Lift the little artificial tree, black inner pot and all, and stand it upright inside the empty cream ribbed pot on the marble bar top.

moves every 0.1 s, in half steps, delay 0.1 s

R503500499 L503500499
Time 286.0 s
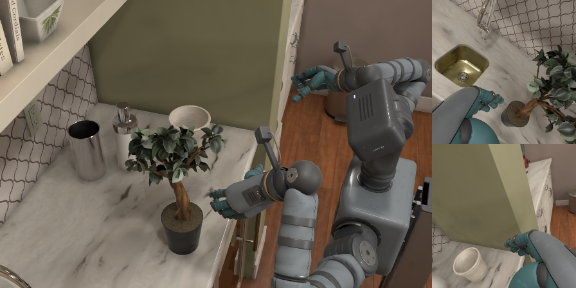C541 R559697540419559505514510598096t515488623i521606624m504606625r487607622l472604602e644689550 L514691442494557582584458535096t515512623i521394624m504394625r487393622l472396602e535701364

R498500499499498502500t500506501i500494501m500494500r500494500l500496502
R490504498498492506500t500511501i500489501m500488500r500488500l500491504
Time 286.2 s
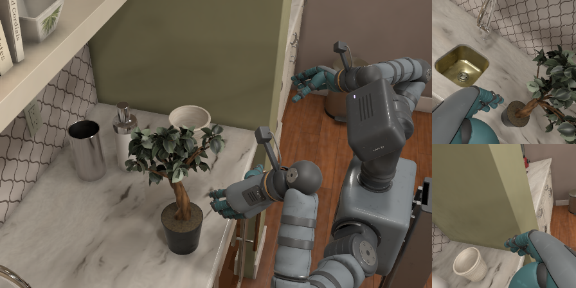C541 R559697540419558505514511598096t515488623i521605624m504606625r487606622l472604602e644689550 L514691441494557582584458535096t515512623i521394624m504394625r487393622l472396602e535701364

R477508499498484510500t500511501i500488501m500488500r500488500
R463512500496478514500t500512500i500488500m500488500r500488500l500496502
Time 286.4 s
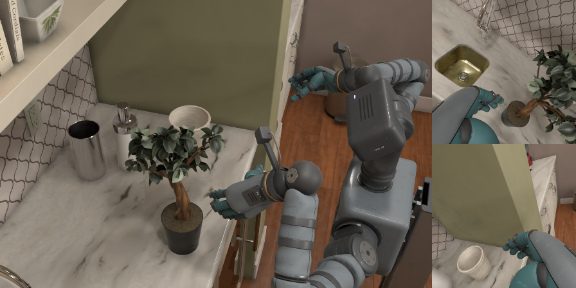C541 R556697539417556501509512599085t515497624i521596626m504597625r487597622l472598605e643690551 L514691441494557582584458535096t515512623i521394624m504394625r487393622l472396602e535701364

R456516497495474517500t500502500i500499500m500499500r500494500l501495503
R452516495494470519500t500513500i500495500m500497500r500495500l501493503
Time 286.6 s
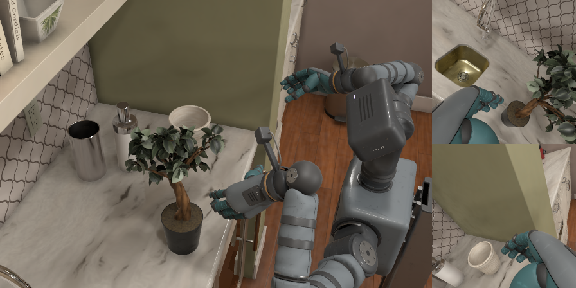C541 R551698539415551492499514599072t515503624i521589626m504591625r488590622l472596606e641695555 L514691441494557582584458535096t515512623i521394624m504394625r487393622l472396602e535701364

R451514497494470519500t500503500i500498500m500497500r500498500l500493502
R451514497492472518500t500504500i500497500m500495500r500497500l500496501
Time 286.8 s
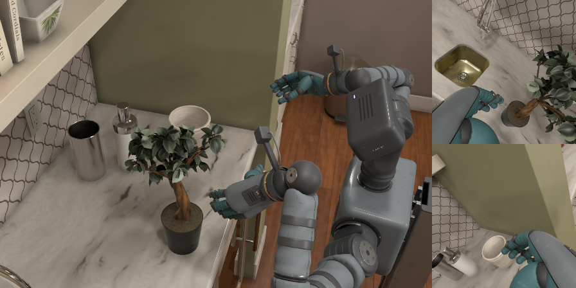C541 R546700538413545481486516598067t515508625i521588626m504591625r488588622l473590609e638702559 L514691442494557582584458535096t515512623i521394624m504394625r487393622l472396602e535701364

R452514495494472519500t500503500i500499500m500499500
R453516493494472519500t501517499i500492500m500496500
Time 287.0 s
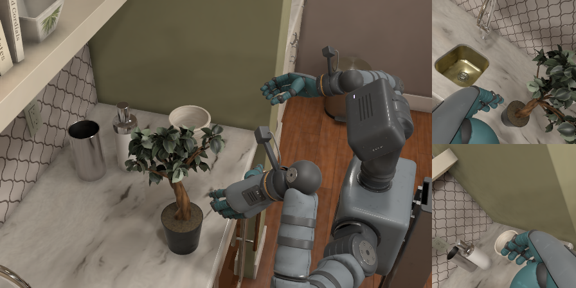C541 R540701538413538470474517595064t515508625i521587626m504588625r488587622l472588609e634711563 L514691442494557582584458535096t515512623i521394624m504394625r487393622l472396602e535701364

R454518492494472519500t500499500i500499500m500498500
R454520492494472519500i500500499m500498500
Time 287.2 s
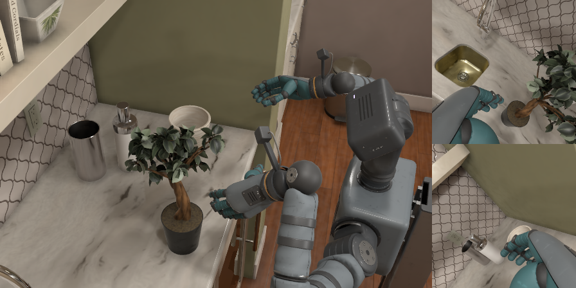C541 R534703536414531459463517591052t516517624i521583626m504586625r488586622l472588609e630720565 L514691442494557582584458535096t515512623i521394624m504394625r487393622l472396602e535701364

R454520490494472519500i500502500
R454520485494472519500
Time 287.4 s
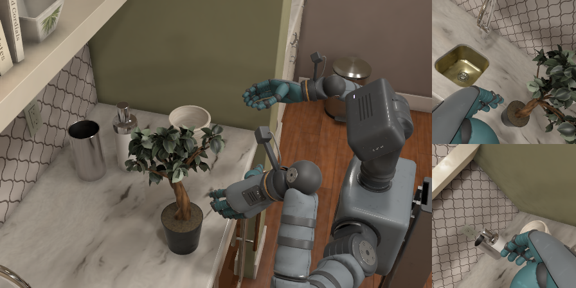C541 R529705535417523449451516586060t515510625i521585625m504586625r488586622l472588609e627729566 L514691442494557582584458535096t515512623i521394624m504394625r487393622l472396602e535701364

R454522485494472519500
R457524484494472519500
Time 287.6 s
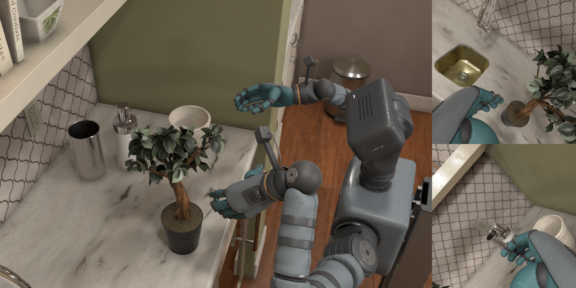C541 R523707533422516439441514579062t515509625i521585626m504585625r488586622l472588609e625736565 L514691442494557582584458535096t515512623i521394624m504394625r487393622l472396602e535701364

R458524482495472517500e483530495
R459524479495470517500
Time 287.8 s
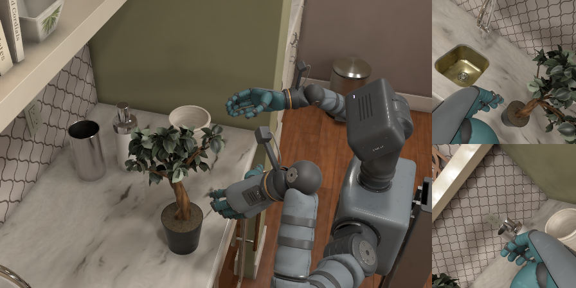C541 R518710531429509431431511572062t515508625i521585626m504585625r488586622l472588609e623741564 L514691442494557582584458535096t515512623i521394624m504394625r487393622l472396602e535701364

R458526476494472519500
R459528474492472518500
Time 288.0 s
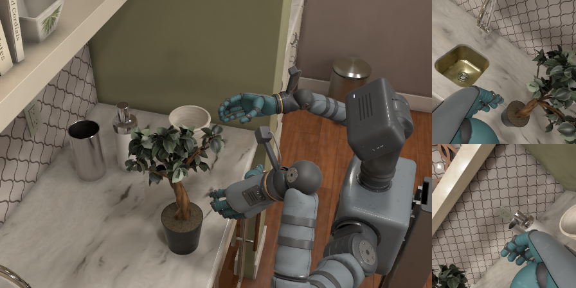C541 R514713528437503423423507563062t515508625i521585626m504585625r488586622l472588609e620743563 L514691442494557582584458535096t515512623i521394624m504394625r487393622l472396602e535701364

R456534466494476515500
R451542456497482512500
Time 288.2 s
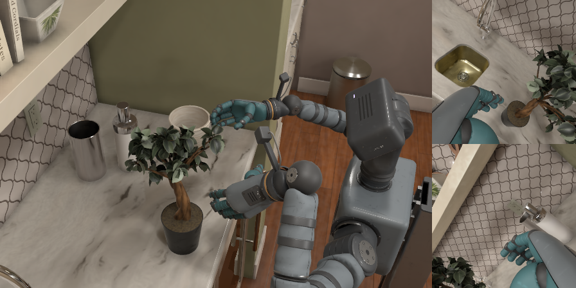C541 R509716525445496416416504555062t515508625i521585626m504585625r488586622l472588609e615748562 L514691442494557582584458535096t515512623i521394624m504394625r487393622l472396602e535701364

R448548442499490508500
R450554432
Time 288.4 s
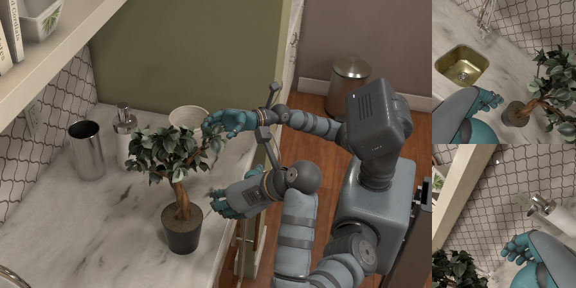C541 R503721519451493413413501549062t515508625i521585626m504585625r488586622l472588609e609754559 L514691442494557582584458535096t515512623i521394624m504394625r487393622l472396602e535701364

R457556430
R462556430500500500500
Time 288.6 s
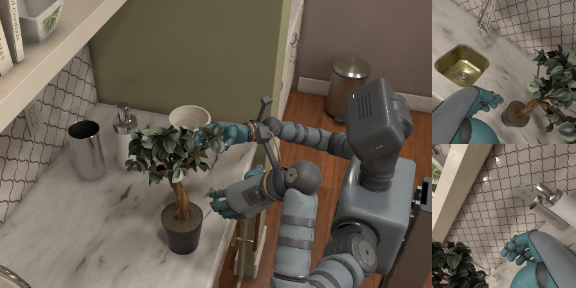C541 R497727511451493413413500549062t515508625i521585626m504585625r488586622l472588609e602760555 L514691441494557582584458535096t515512623i521394624m504394625r487393622l472396602e535701364

R467550439
R475542451
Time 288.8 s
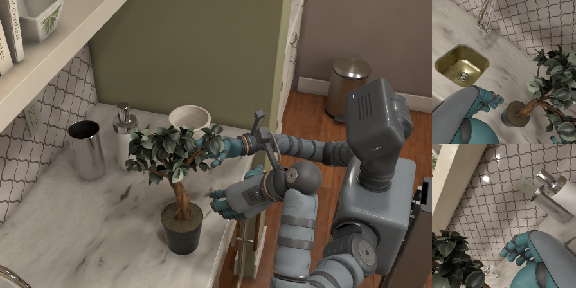C541 R493733503452493413413500548062t515508625i521585626m504585625r488586622l472588609e597765550 L514691441494557582584458535096t515512623i521394624m504394625r487393622l472396602e535701364

R484530465
R491516479
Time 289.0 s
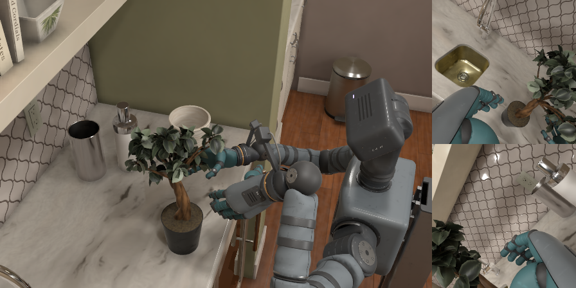C541 R490738498452493413413500549062t515508625i521585626m504585625r488586622l472588609e594770544 L514691441494557582584458535096t515512623i521394624m504394625r487393622l472396602e535701364

R496510490
hold
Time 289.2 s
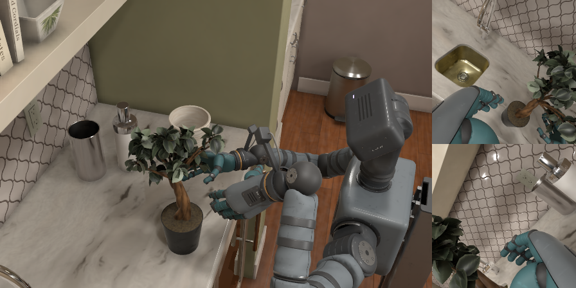C541 R489739496451493413413500549062t515508625i521585626m504585625r488586622l472588609e593771542 L514691441494557582584458535096t515512623i521394624m504394625r487393622l472396602e535701364

hold
R504498502
hold
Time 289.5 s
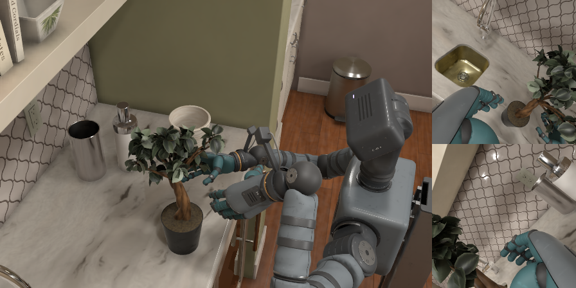C541 R489740496451493413413500549062t515508625i521585626m504585625r488586622l472588609e592772541 L514691441494557582584458535096t515512623i521394624m504394625r487393622l472396602e535701364

hold
R506496502
hold
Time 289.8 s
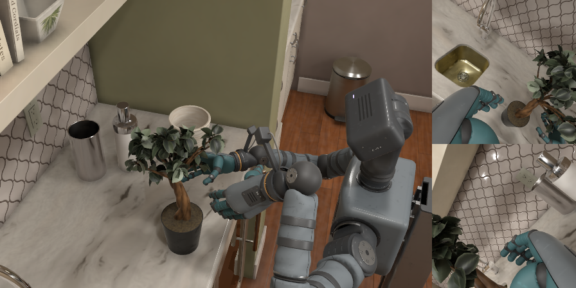C541 R489739496451493413413500549062t515508625i521585626m504585625r488586622l472588609e592772541 L514691441494557582584458535096t515512623i521394624m504394625r487393622l472396602e535701364

hold
R503500499l500499500
R499500493t500501500r500497500l500497500
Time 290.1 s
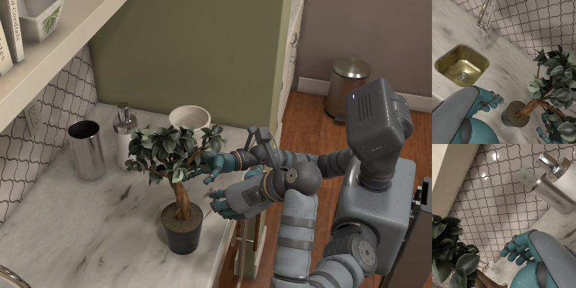C541 R489739496451493413413500549062t515508625i521585626m504585625r488586622l472588609e593772541 L514691441494557582584458535096t515512623i521394624m504394625r487393622l472396602e535701364

R494500482t500508500i500497500m500498500
R486500466t500502500i500499500r500498500
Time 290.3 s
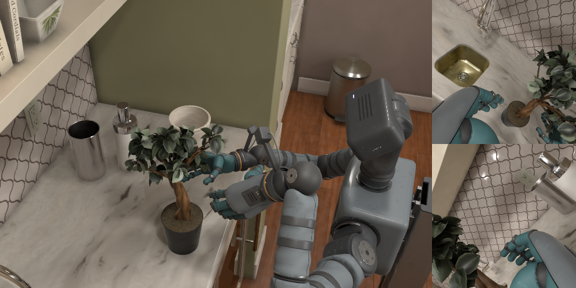C541 R489739496451493413413500549062t515508625i521585626m504585625r488585622l473586609e592772541 L514691441494557582584458535096t515512623i521394624m504394625r487393622l472396602e535701364

R477500451t500505500i500497500m500498500r500499500
R469500439t500499500i500499500m500498500
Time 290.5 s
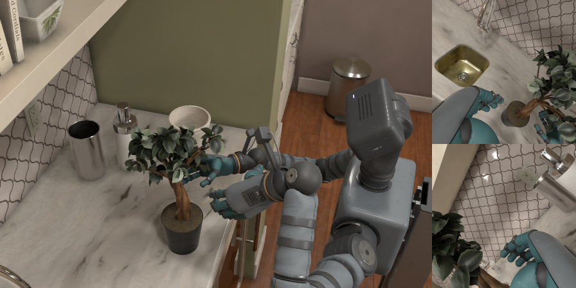C541 R487740492451493413413500549056t515513625i521583626m504584625r488583622l472585609e590774537 L514691441494557582584458535096t515512623i521394624m504394625r487393622l472396602e535701364

R465500433t500501500i500498500m500497500r500497500l500497500
R468500437t500504500i500496500m500495500r500495500l500495500
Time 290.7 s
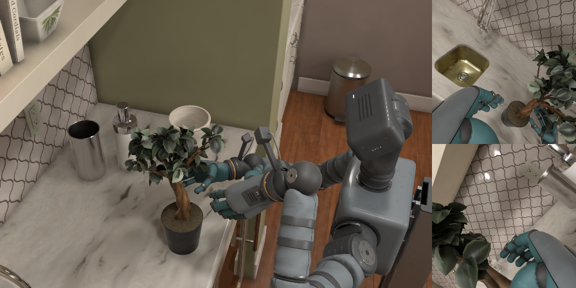C541 R483740485451493413413500549054t515513625i521582626m504583625r488583622l472585609e585776531 L514691441494557582584458535096t515512623i521394624m504394625r487393622l472396602e535701364

R474498448i500496500m500495500r500495500l500495500
R482498464t500504500i500495500m500495500r500495500l500495500
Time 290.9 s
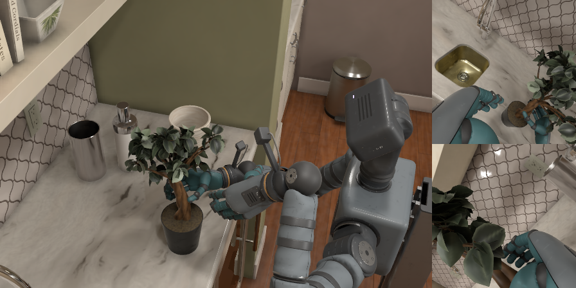C541 R479740478451493413413500549051t515514625i521581626m504580626r488580622l472582609e580777524 L514691441494557582584458535096t515512623i521394624m504394625r487393622l472396602e535701364

R491498479t500504500i500495500m500495500r500495500l500495500
R499498493t500504500i500494500m500495500r500495500l500495500
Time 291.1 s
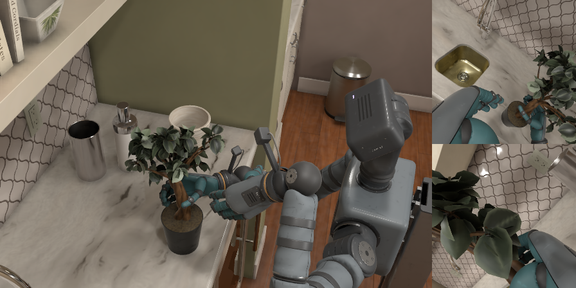C541 R477740473451493413413500549045t515517625i521578626m504577625r488577622l472578609e578777519 L514691441494557582584458535096t515512623i521394624m504394625r487393622l472396602e535701364

R502496501t500504500i500494500m500495500r500495500l500495500
R502494501499500502500t500504500i500494500m500495500r500495500l500495500
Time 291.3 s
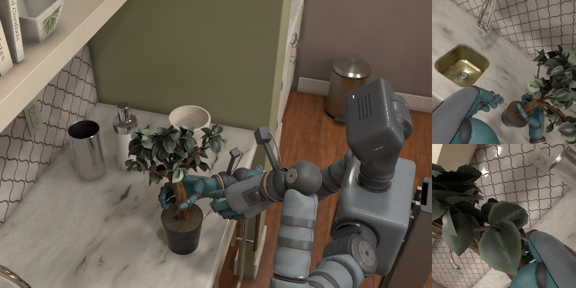C541 R476740472451493413413500549039t515519625i521574626m504574625r488574622l472575609e577777518 L514691441494557582584458535096t515512623i521394624m504394625r487393622l472396602e535700364

R502492501t500505500i500493500m500495500r500495500l500495500
R502490501500500504500t500505500i500493500m500495500r500495500l500495500
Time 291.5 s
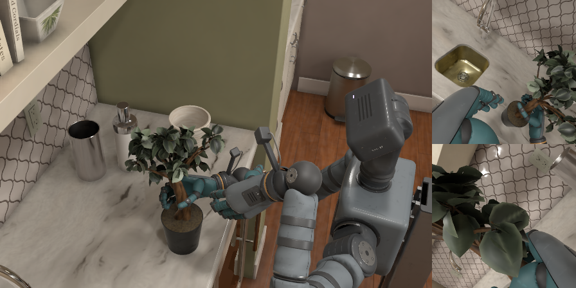C541 R476739472451492413413500549033t515522625i521570626m504571626r488571622l472572609e577777518 L514691441494557582584458535096t515512623i521394624m504394625r487393622l472396602e535700364

R502488501t500505500i500493500m500495500r500495500l500495500
R500488500498500504500t500506500i500493500m500495500r500495500l500495500
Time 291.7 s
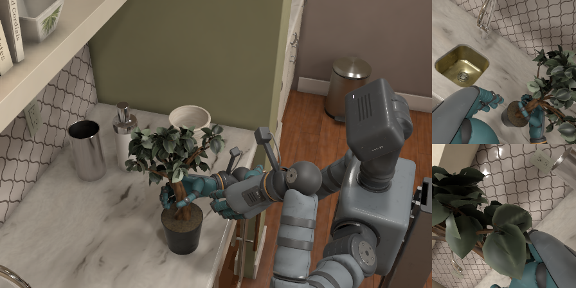C541 R476738472452492413413499549026t515525625i521565626m504567626r488567622l472569609e576777518 L514691441494557582584458535096t515512623i521394624m504394625r487393622l472396602e535701364

R500486500498500504500t500506500i500493500m500494500r500495500l500495500
R500486500498500504500t500505500i500493500m500494500r500495500l500494500
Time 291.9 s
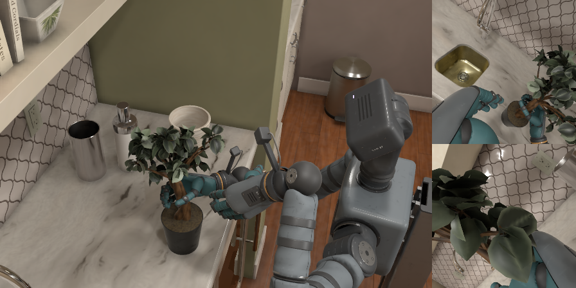C541 R476737472452491413413498549019t515528625i521561626m504564626r488564622l472565609e576776518 L514691441494557582584458535096t515512623i521394624m504394625r487393622l472396602e535701364

R500486500498500504500t500506500i500496500m500494500r500495500l500495500
R503484499498500504500t499506500i500499499m500494500r500495500l501494500
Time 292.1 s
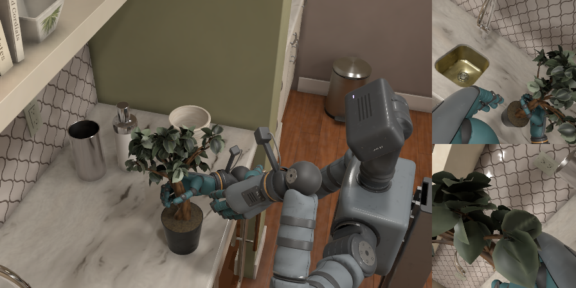C541 R475736472452490413413497549012t516532625i521558626m504560626r488561622l472562609e575776518 L514691441494557582584458535096t515512623i521394624m504394625r487393622l472396602e535701364

R503484499t499506500m500494500r500494500l501494500
R501482498500502504500t500500499m500494499r500494500l500495500
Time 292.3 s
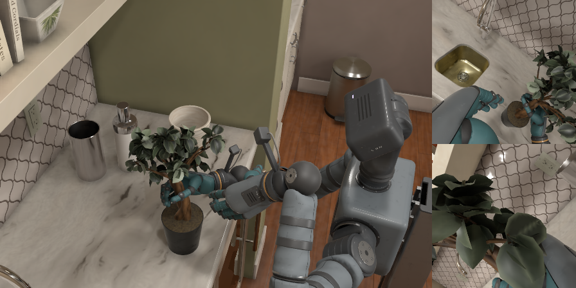C541 R475734472452489413413496549006t515535625i521556626m504556626r488558622l472558609e574776518 L514691441494557582584458535096t515512623i521394624m504394625r487393622l472396602e535701364

R498486499t502514495i500490497m500497498r500493500l500495500
R499488502500500500500t504527488i499483494m500495497
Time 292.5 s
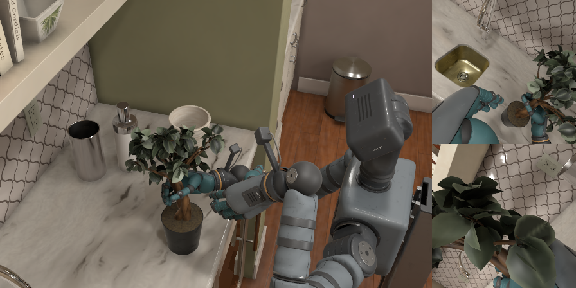C541 R475732471452488413413495549003t514536625i521557625m504552626r488554622l472554609e574775517 L514691441494557582584458535096t515512623i521394624m504394625r487393622l472396602e535701364

R501484503t505535481i498480491m500494496
R503468503t505531483i498481491
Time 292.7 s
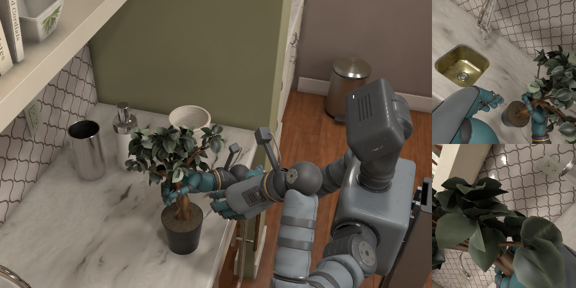C541 R474732471451488413413495549000t515542623i521552624m504550624r488550622l472552610e573775517 L514691441494557582584458535096t515512623i521394624m504394625r487393622l472396602e535701364

R506454502t505528485l501498499
R507448505l501497499
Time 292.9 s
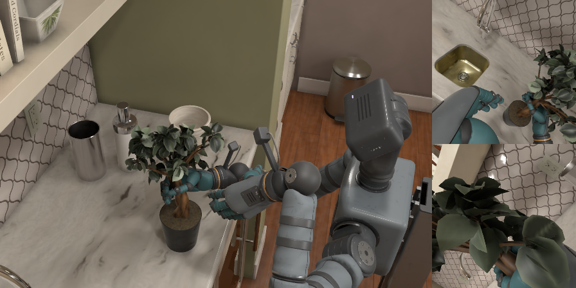C541 R474729472451488413413496549000t515545621i522552624m504549623r488549622l472552610e572774516 L513691441494557582583458535096t515512623i521394624m504394625r487393622l472396602e535700364

R506454511
R506466511
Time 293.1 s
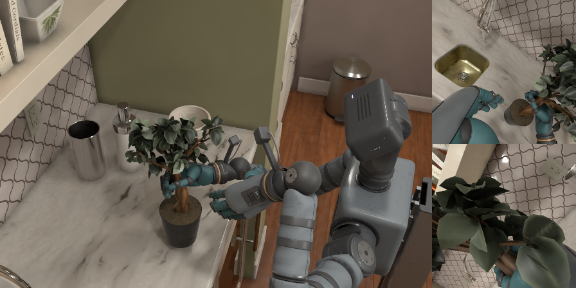C541 R474724472452488413413495549000t515544621i522552624m504549623r488549622l473551609e570773516 L514691441494557582584458535096t515512623i521394624m504394625r487393622l472396602e535700364

R502480510
R502488505
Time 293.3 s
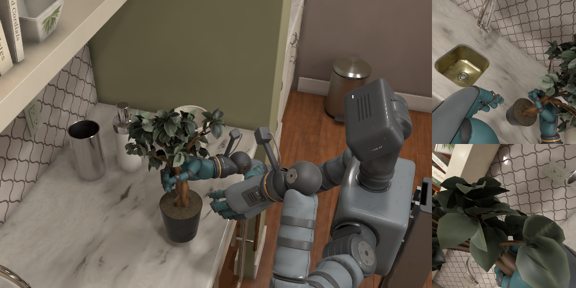C541 R474721473452488413413495549000t515544621i522552624m504549623r488549622l473551609e568771517 L514691441494557582584458535096t515512623i521394624m504394625r487393622l472396602e535700364

R504494502503500499500
hold
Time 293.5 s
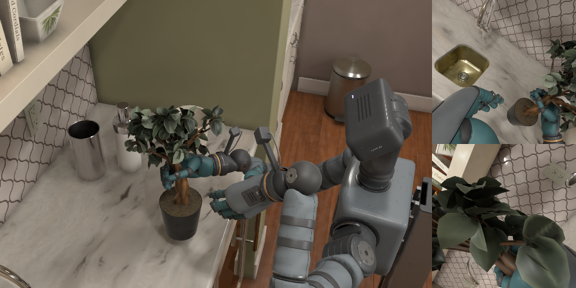C541 R474720474452488413413495549000t515544621i522552624m504549623r488549622l473551609e568771518 L514691441494557582584458535096t515512623i521394624m504394625r487393622l472396602e535700364

hold
R504494506
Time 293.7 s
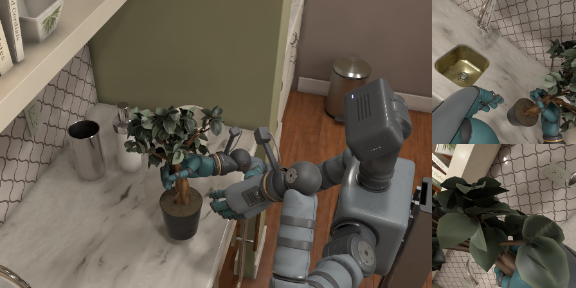C541 R474720474452488413413495549000t515544621i522552624m504549623r488549622l473551609e568771518 L514691441494557582584458535096t515512623i521394624m504394625r487393622l472396602e535700364

R505490515502502501500
R505486530502506501500
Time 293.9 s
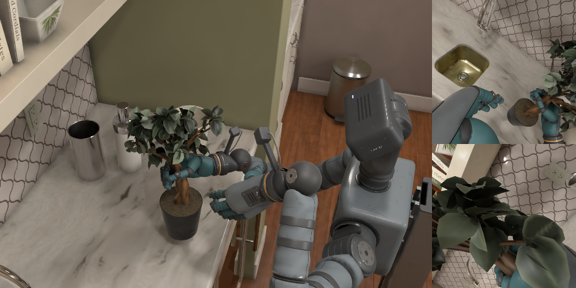C541 R474719474452488413413495549000t515544621i522552624m504549623r488549622l473551609e568771518 L514691441494557582584458535096t515512623i521394624m504394625r487393622l472396602e535700364

R504480543503510499500
R505474556501512498500
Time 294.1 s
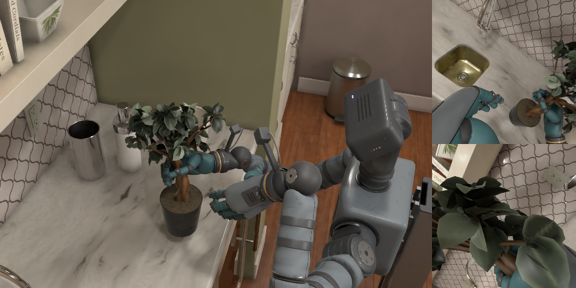C541 R474718477450488414414495551000t515544621i522552624m504549623r488549622l473551609e568770519 L514691441494557582584458535096t515512623i521394624m504394625r487393622l472396602e535700364

R504468569501514498500
R503464581503516499500t506527486i497481491e500478548
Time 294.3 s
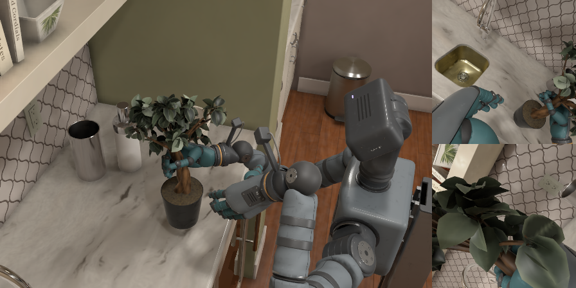C541 R474716483446488417417495555000t515544621i522552624m504549623r488549622l473551609e568770521 L514691441494557582584458535096t515512623i521394624m504394625r487393622l472396602e535700364

R504460588502518501500e502472557
R505460593500520500500e502472548
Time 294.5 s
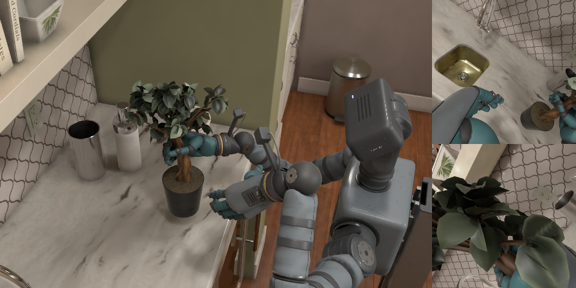C541 R474712492441488420420495560000t515544621i522552624m504549623r488549622l473551609e568767526 L514691441494557582584458535096t515512623i521394624m504394625r487393622l472396602e535701364

R505458593501520498500e500474537
R504458590503520499500e499472534
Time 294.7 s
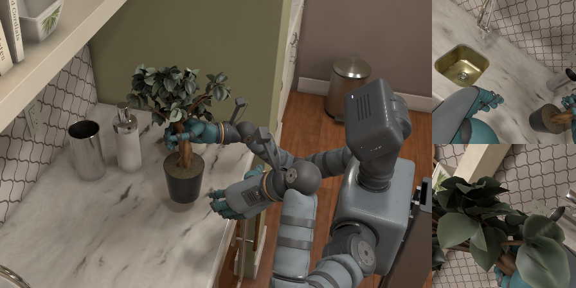C541 R473708503435488425425495566000t515544622i522552624m504549623r488549622l473551609e569765531 L514691441494557582584458535096t515512623i521394624m504394625r487393622l472396602e535701364

R504460590503520499500
R504460590501520498500
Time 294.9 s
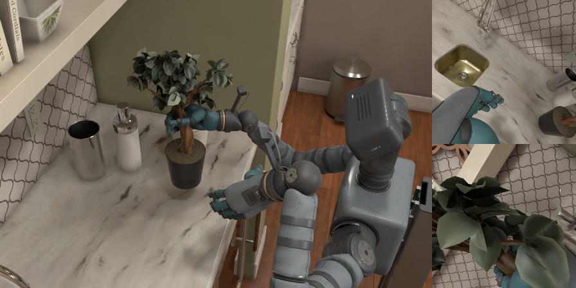C541 R473704513429488430430495571000t515544622i522552624m504549623r488549622l473551609e569762535 L514691441494557582584458535096t515512623i521394624m504394625r487393622l472396602e535701364

R503460592500520500500
R505464593500520500500e505466535
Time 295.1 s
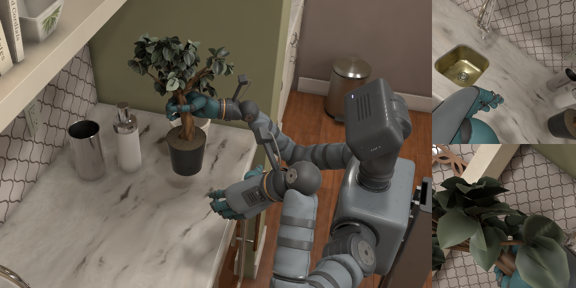C541 R473700524424488436436496577000t515544622i522552624m504549623r488549622l473551609e569758539 L514691441494557582584458535096t515512623i521394624m504394625r487393622l472396602e535701364

R505468593501520498500
R504474595501520498500
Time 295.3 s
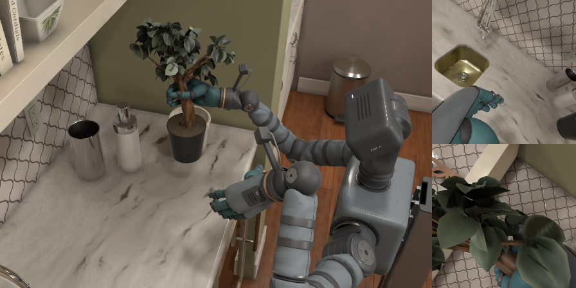C541 R473696534420488442442496581000t515544622i522552624m504549623r488549622l473551609e569755542 L514691441494557582584458535096t515512623i521394624m504394625r487393622l472396602e535701364

R504480595503520499500
R503486597503518499500t506526486i497481490l501498499
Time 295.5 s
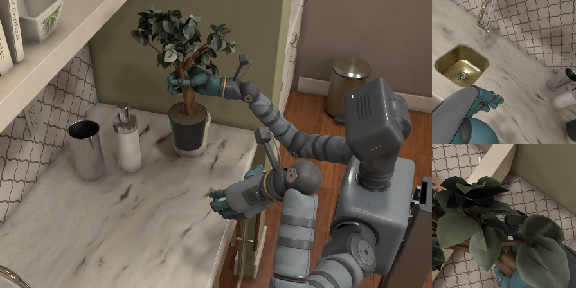C541 R473693546415488448448496585000t515544622i522552624m504549623r488549622l473551609e570752546 L514691441494557582584458535096t515512623i521394624m504394625r487393622l472396602e535701364

R502490594501516498500
R503494588501510498500
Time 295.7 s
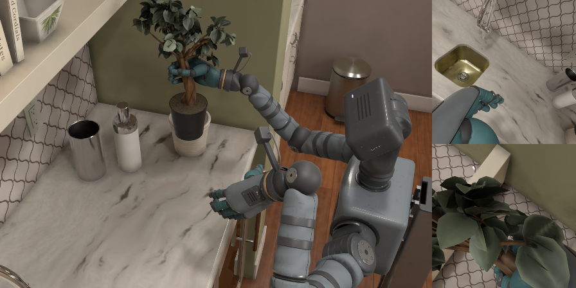C541 R472692557412488454454495589000t515544622i522551624m504549623r488549622l473550609e571749548 L514691441494557582584458535096t515512623i521394624m504394625r487393622l472396602e535701364

R503498577
R504498562500502500500
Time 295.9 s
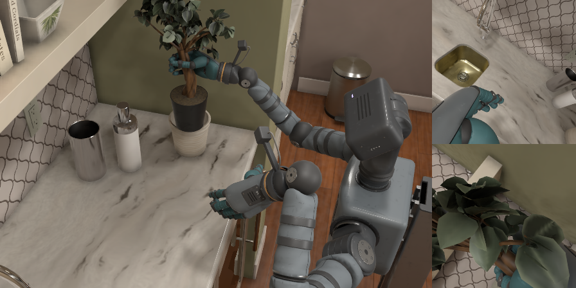C541 R472692567410489457458496590000t515544621i522551624m504549623r488549622l473550608e572746551 L514691442494557582584458535096t515512623i521394624m504394625r487393622l472396602e535701364

R504498547
R502496531501502498500
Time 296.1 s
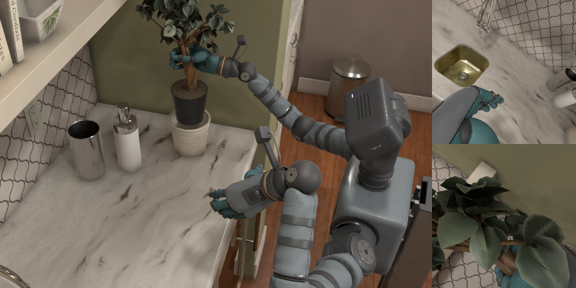C541 R472692575410488458458496591000t515544621i522551624m504549623r488549622l473550608e574743553 L514691442494557582584458535096t515512623i521394624m504394625r487393622l472396602e535701364

R502494516
R503496503
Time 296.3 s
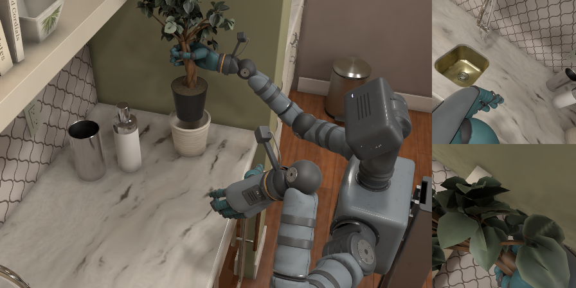C541 R472692579410488458458496591000t515544621i522551624m504549623r488549622l473550608e574741554 L514691442494557582584458535096t515512623i521394624m504394625r487393622l472396602e535701364

hold
hold
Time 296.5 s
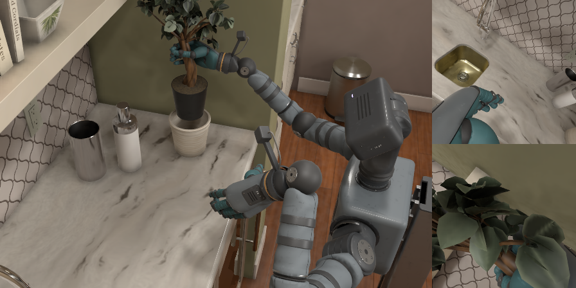C541 R472692580410488458459496591000t515544621i522551624m504549623r488549622l473550608e574740555 L514691442494557582584458535096t515512623i521394624m504394625r487393622l472396602e535701364

hold
Rt507526488l499499500
hold
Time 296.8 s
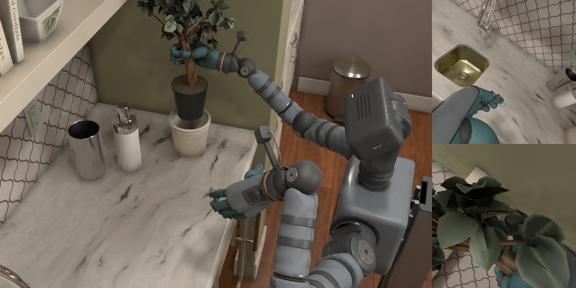C541 R472692580410488459459496591000t515544621i522551624m504549623r488549622l473550608e574740555 L514691442494557582584458535096t515512623i521394624m504394625r487393622l472396602e535701364

R502496494
R502496490
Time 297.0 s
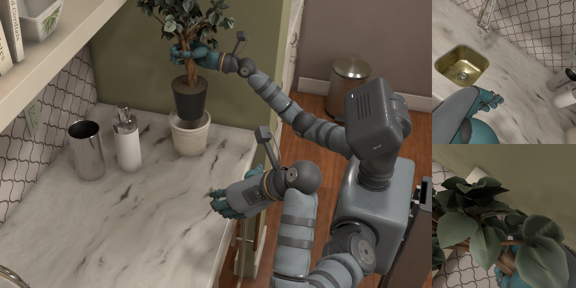C541 R472692580410488459459496591000t515544622i522551624m504548623r488549622l473550609e574740555 L514691442494557582584458535096t515512623i521394624m504394625r487393622l472396602e535701364

hold
hold
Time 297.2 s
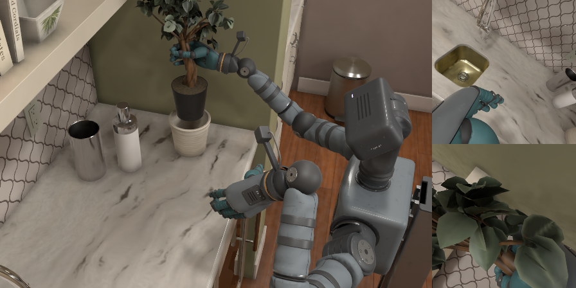C541 R472693580410488459459496591000t515544622i522551624m504548623r488549622l472550609e574741554 L514691442494557582584458535096t515512623i521394624m504394625r487393622l472396602e535701364

hold
R503502499
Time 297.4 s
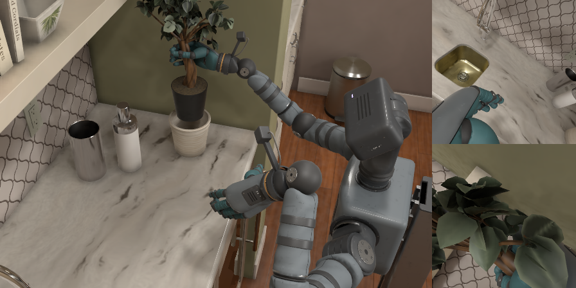C541 R472692579410488459459496591000t515544622i522551624m504548623r488549622l472549609e574741554 L514691442494557582584458535096t515512623i521394624m504394625r487393622l472396602e535701364

R504512502
R504528502
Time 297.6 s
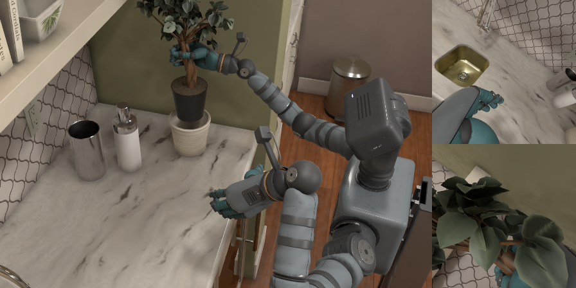C541 R472693580410488459459496591000t515544622i522551624m504548623r488549622l472550609e574741554 L514691442494557582584458535096t515512623i521394624m504394625r487393622l472396602e535701364

R504540502e504526491
R503552499e506530490
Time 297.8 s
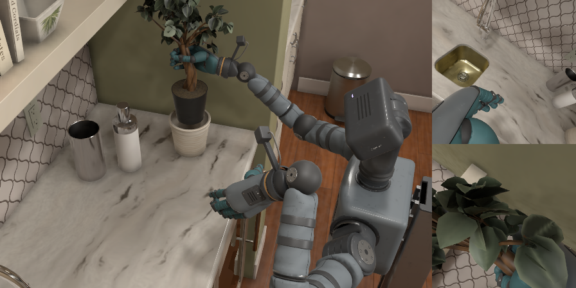C541 R472698580410488459459496591000t515544622i522551624m504548623r488549622l472550609e575743554 L514691442494557582584458535096t515512623i521394624m504394625r487393622l472396602e535701364

R502558496
R503560497t506526487l501499499
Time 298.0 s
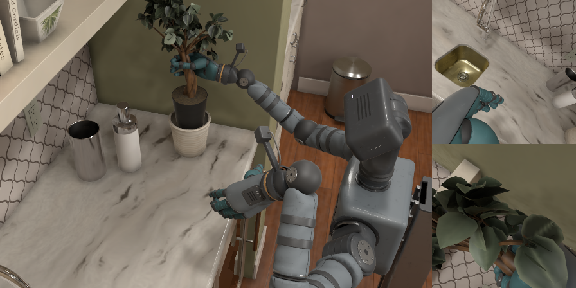C541 R472704580410488459459496591000t515544622i522551624m504548623r488549622l472550609e576747553 L514691442494557582584458535096t515512623i521394624m504394625r487393622l472396602e535701364

R503560497
R503560497
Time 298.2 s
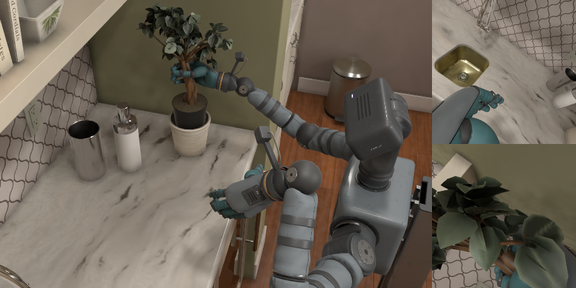C541 R472712580410488459459496591000t515544622i522551624m504548623r488549622l473549608e578750553 L514691442494557582584458535096t515512623i521394624m504394625r487393622l472396602e535701364

R503558497
R503546497
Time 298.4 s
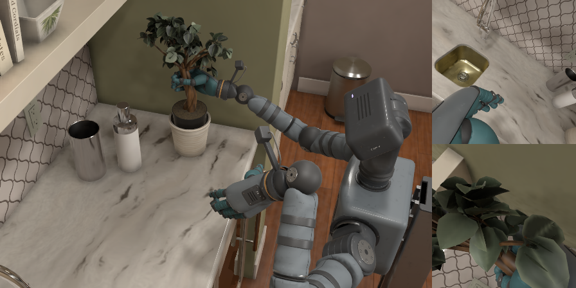C541 R472719580410488459459496591000t515544622i522551624m504548623r488549622l473549608e580753552 L514691442494557582584458535096t515512623i521394624m504394625r487393622l472396602e535701364

R503534497
R503524497
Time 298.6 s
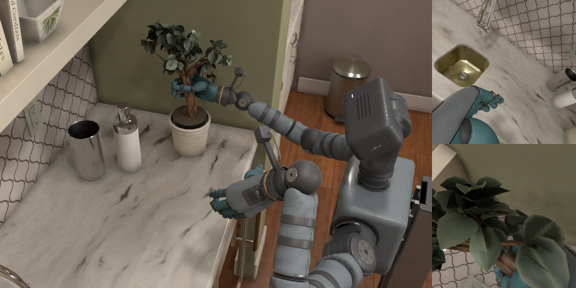C541 R472724580410488459459496591000t515544622i522551624m504548623r488549622l473549608e582755552 L514691442494557582584458535096t515512623i521394624m504394625r487393622l472396602e535701364

R502522496
R502516496
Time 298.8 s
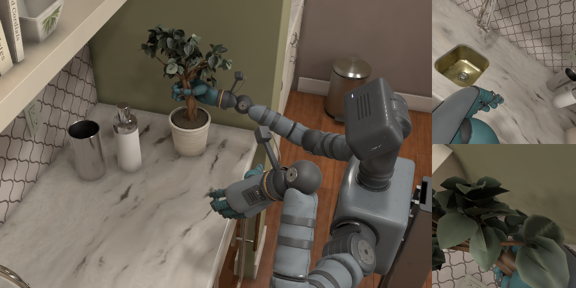C541 R472727580410488459459496591000t515544622i522551624m504548623r488549622l473549608e583756552 L514691442494557582584458535096t515512623i521394624m504394625r487393622l472396602e535701364

R503510497
R503504497
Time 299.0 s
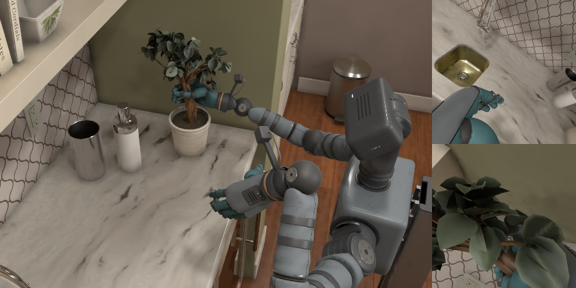C541 R472729580410488459459496591000t515544622i522551624m504548623r488549622l473549608e584756552 L514691442494557582584458535096t515512623i521394624m504394625r487393622l472396602e535701364

hold
hold
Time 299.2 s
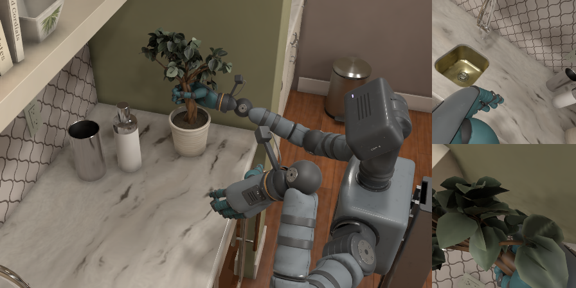C541 R472730580410488459459496591000t515544622i522551624m504548623r488549622l474549608e584756552 L514691442494557582584458535096t515512623i521394624m504394625r487393622l472396602e535701364

hold
R503502497500500500500t504513495i498490496m500498499
R503504497t499500500i500499500m500499500l499500500
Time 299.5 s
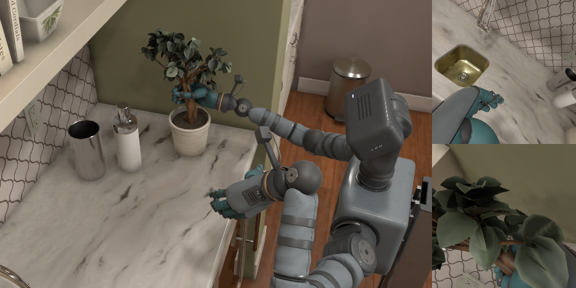C541 R472730580410488459459496591000t515544622i522551624m504548623r488549622l474549608e584756552 L514691442494557582584458535096t515512623i521394624m504394625r487393622l472396602e535701364

R504506495t500499500i500501500m500501500r500501500l500501500
R506510496t500499500m500502500r500502500l499502500
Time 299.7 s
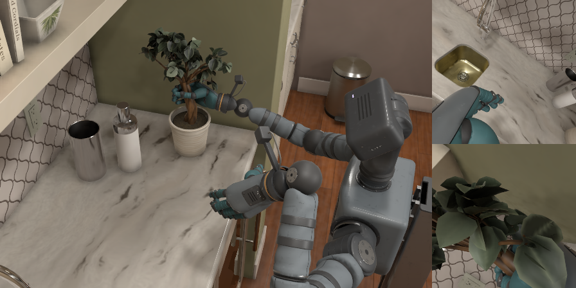C541 R472730580410488459459495591000t515542622i521553624m504548623r488549622l473549608e584756552 L514691442494557582584458535096t515512623i521394624m504394625r487393622l472396602e535701364

R508514497t500499500i500501500m500503500r500503500l499502500
R508516497500500496500t499498499i500502499m500503500r500504500l500502500
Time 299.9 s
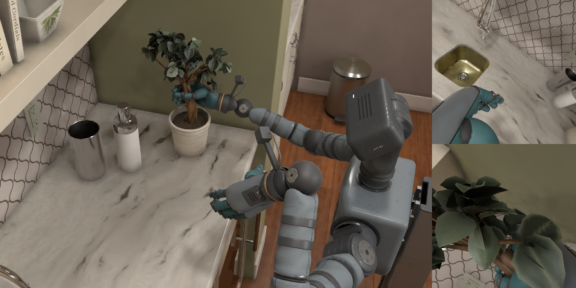C541 R472730580410488458459495591000t516541623i522554624m504549623r488550622l474551608e584756552 L514691441494557582584458535096t515512623i521394624m504394625r487393622l472396602e535701364

R510514498498500495500t499489500i500509500m500512501r500511500l499513501
R511510500498500495500t500482501i500518500m500514501r500515500l499518501
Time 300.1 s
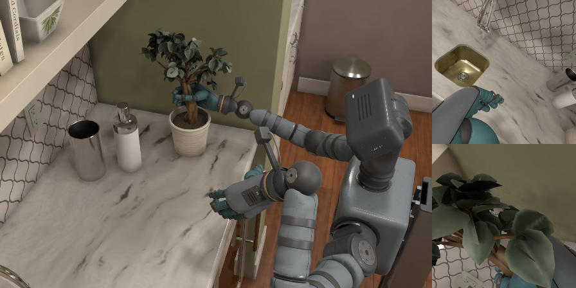C541 R473732580410489458458496591000t515540622i522555624m504551623r488552622l473552608e585757552 L514691441494557582584458535096t515512623i521394624m504394625r487393622l472396602e535701364

R510510498500500494500t500479502i500520501m500517502r500517500l499522501
R508510497500500494500t500480502i500518501m500517502r500517500l499518501
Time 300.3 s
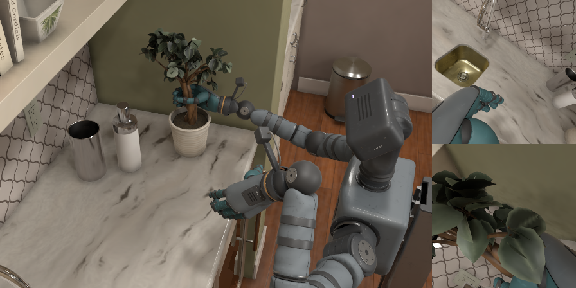C541 R474734580410491458458498591017t515531623i522564624m504561623r488561622l472563609e586757552 L514691442494557582584458535096t515512623i521394624m504394625r487393622l472396602e535701364

R508508497498500495500t500481501i499516501m500518502r500519500l499520500
R507504499500500496500t500482500i499516500m500519501r500522500l501516498
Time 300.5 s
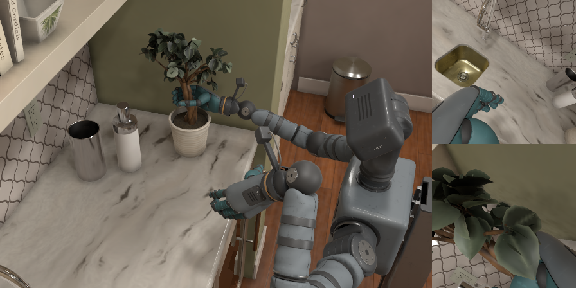C541 R474735580409493458458499591042t515518624i522577625m504571625r488572622l472577610e587758552 L514691441494557582584458535096t515512623i521394624m504394625r487393622l472396602e535701364

R511502500t500482500i500515500m500521500r500521500l502513496
R518500503t500483498i500516499m500521499r500519499l501512495
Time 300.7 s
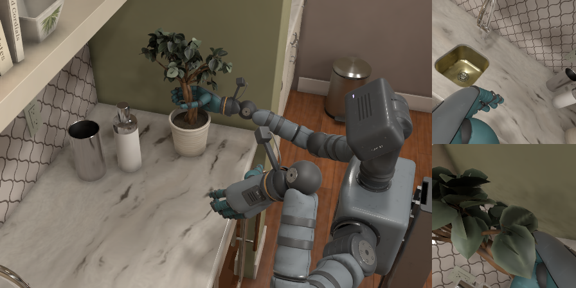C541 R475736580409495458458500591065t515506625i521588626m504584626r488586622l471590609e587758552 L514691441494557582584458535096t515512623i521394624m504394625r487393622l472396602e535701364

R531500509t500488498i500512499m501516499r500510499
R543500516r500507499
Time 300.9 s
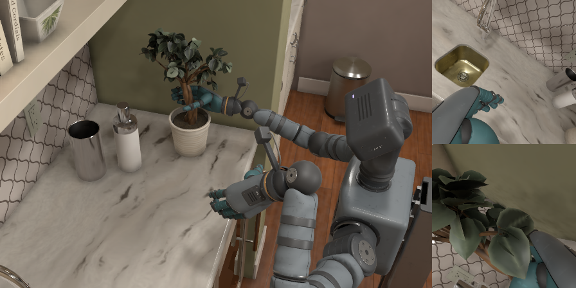C541 R476736581409495458458500591090t515494625i521599625m503598626r488600622l473595607e589758553 L514691441494557582584458535096t515512623i521394624m504394625r487393622l472396602e535701364

R556500521m500503500r500504500l499506497
R570498520i500501500
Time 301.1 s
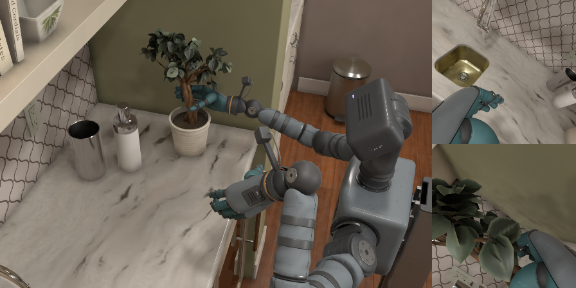C541 R481737583409495458458500591096t515488623i521605624m504606625r488604621l473600605e593758555 L514691441494557582584458535096t515512623i521394624m504394625r487393622l472396602e535701364

R577498508e569500511
R580498496
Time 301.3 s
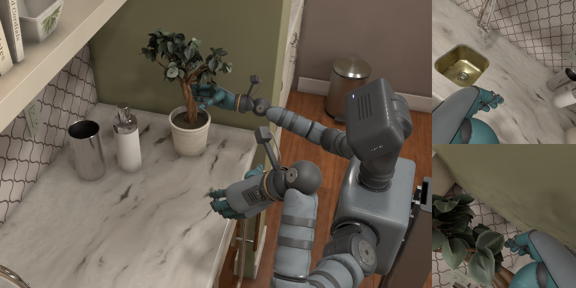C541 R488737585409495458458500591096t515487623i521606624m504607625r487607621l472604603e601757557 L514691442494557582584458535096t515512623i521394624m504394625r487393622l472396602e535701364

R577500482
R571498475
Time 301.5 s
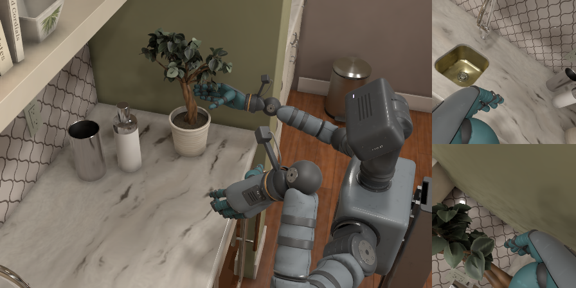C541 R497737585409495458458500591096t515487623i521605625m504607625r487607622l472605602e610757558 L514691442494557582584458535096t515512623i521394624m504394625r487393622l472396602e535701364

R558498474
R548496479
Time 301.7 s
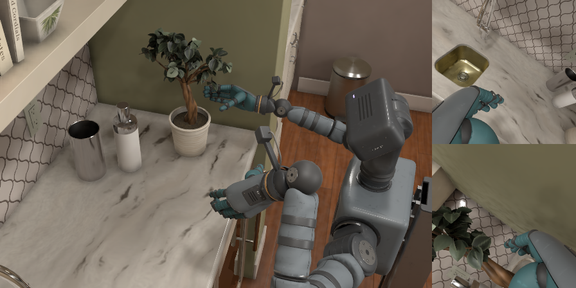C541 R505737583409496458458500591096t515487623i521605625m504607625r487607622l472605602e619757557 L514691442494557582584458535096t515512623i521394624m504394625r487393622l472396602e535701364

R533498483
R520498489
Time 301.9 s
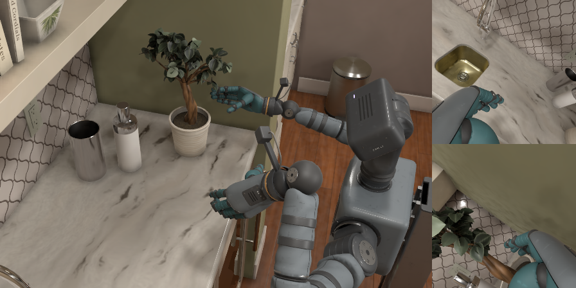C541 R510736581409495458458500591096t515487623i521605625m504607625r487607622l472605602e624757556 L514691442494557582584458535096t515512623i521394624m504394625r487393622l472396602e535701364

hold
R503498497
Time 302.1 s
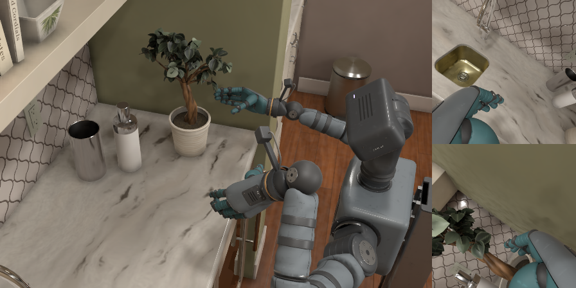C541 R512736580409495458458499591096t515487623i521605625m504607625r487607622l472605602e626757555 L514691442494557582584458535096t515512623i521394624m504394625r487393622l472396602e535701364

hold
hold
hold
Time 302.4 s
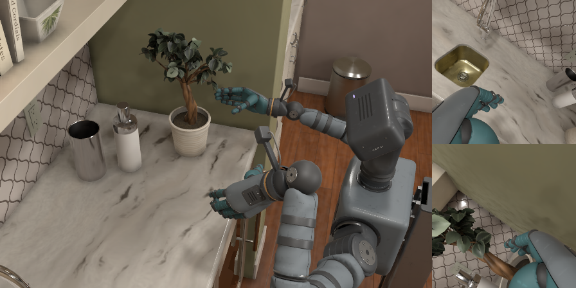C541 R512736580409495458458500591096t515487623i521605625m504607625r487607622l472605602e627757555 L514691442494557582584458535096t515512623i521394624m504394625r487393622l472396602e535701364

R503500499
R502500501
R502500501
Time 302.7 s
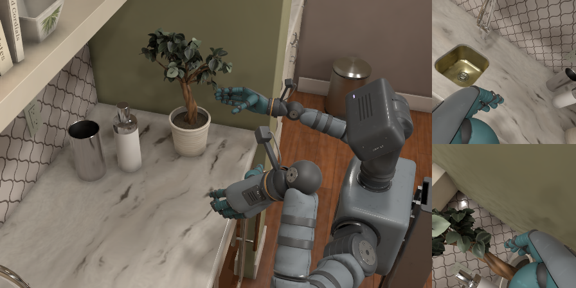C541 R512736580409495458458500591096t515487623i521605625m504607625r487607622l472605602e627757555 L514691442494557582584458535096t515512623i521394624m504394625r487393622l472396602e535701364

hold
R503500499498500499500
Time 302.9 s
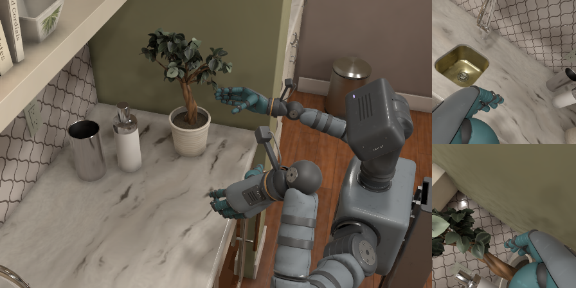C541 R512736580409495458458499591096t515487623i521605625m504607625r487607622l472605602e627756556 L514691442494557582584458535096t515512623i521394624m504394625r487393622l472396602e535701364

hold
hold
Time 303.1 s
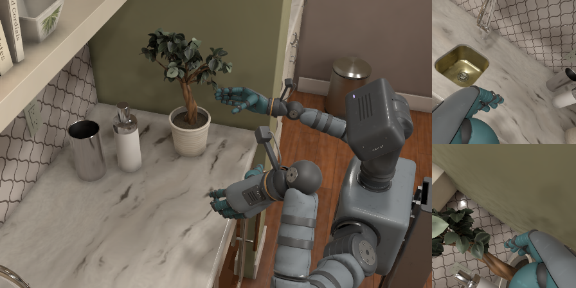C541 R512737580409495458458500591096t515487623i521605625m504607625r487607622l472605602e627756556 L514691442494557582584458535096t515512623i521394624m504394625r487393622l472396602e535701364

hold
hold
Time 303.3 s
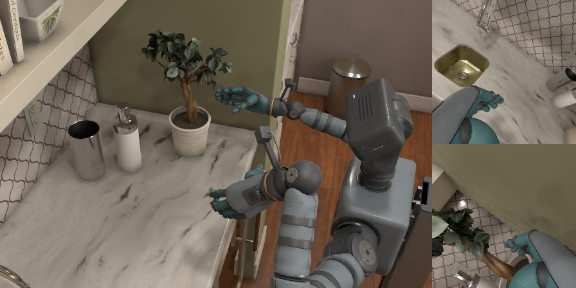C541 R512737580409495458458500591096t515487623i521605625m504607625r487607622l472605602e627756556 L514691442494557582584458535096t515512623i521394624m504394625r487393622l472396602e535701364

hold
hold
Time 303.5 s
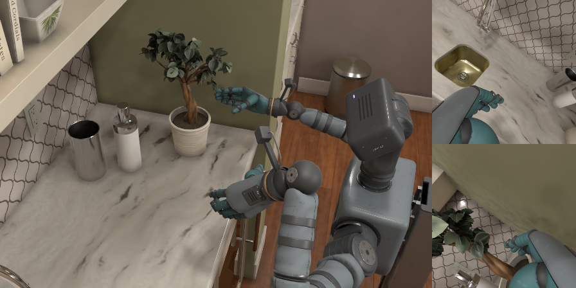C541 R512737580409495458458500591096t515487623i521605625m504607625r487607622l472605602e627757556 L514691442494557582584458535096t515512623i521394624m504394625r487393622l472396602e535701364

hold
hold
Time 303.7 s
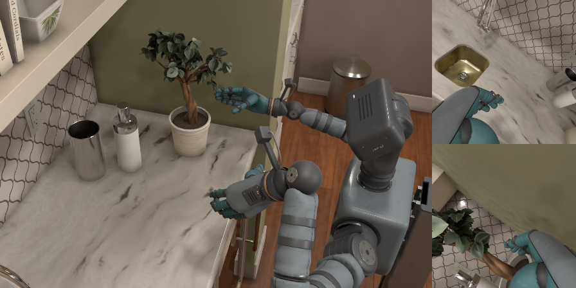C541 R512737580409495458458500591096t515487623i521605625m504607625r487607622l472605602e627757556 L514691442494557582584458535096t515512623i521394624m504394625r487393622l472396602e535701364

done
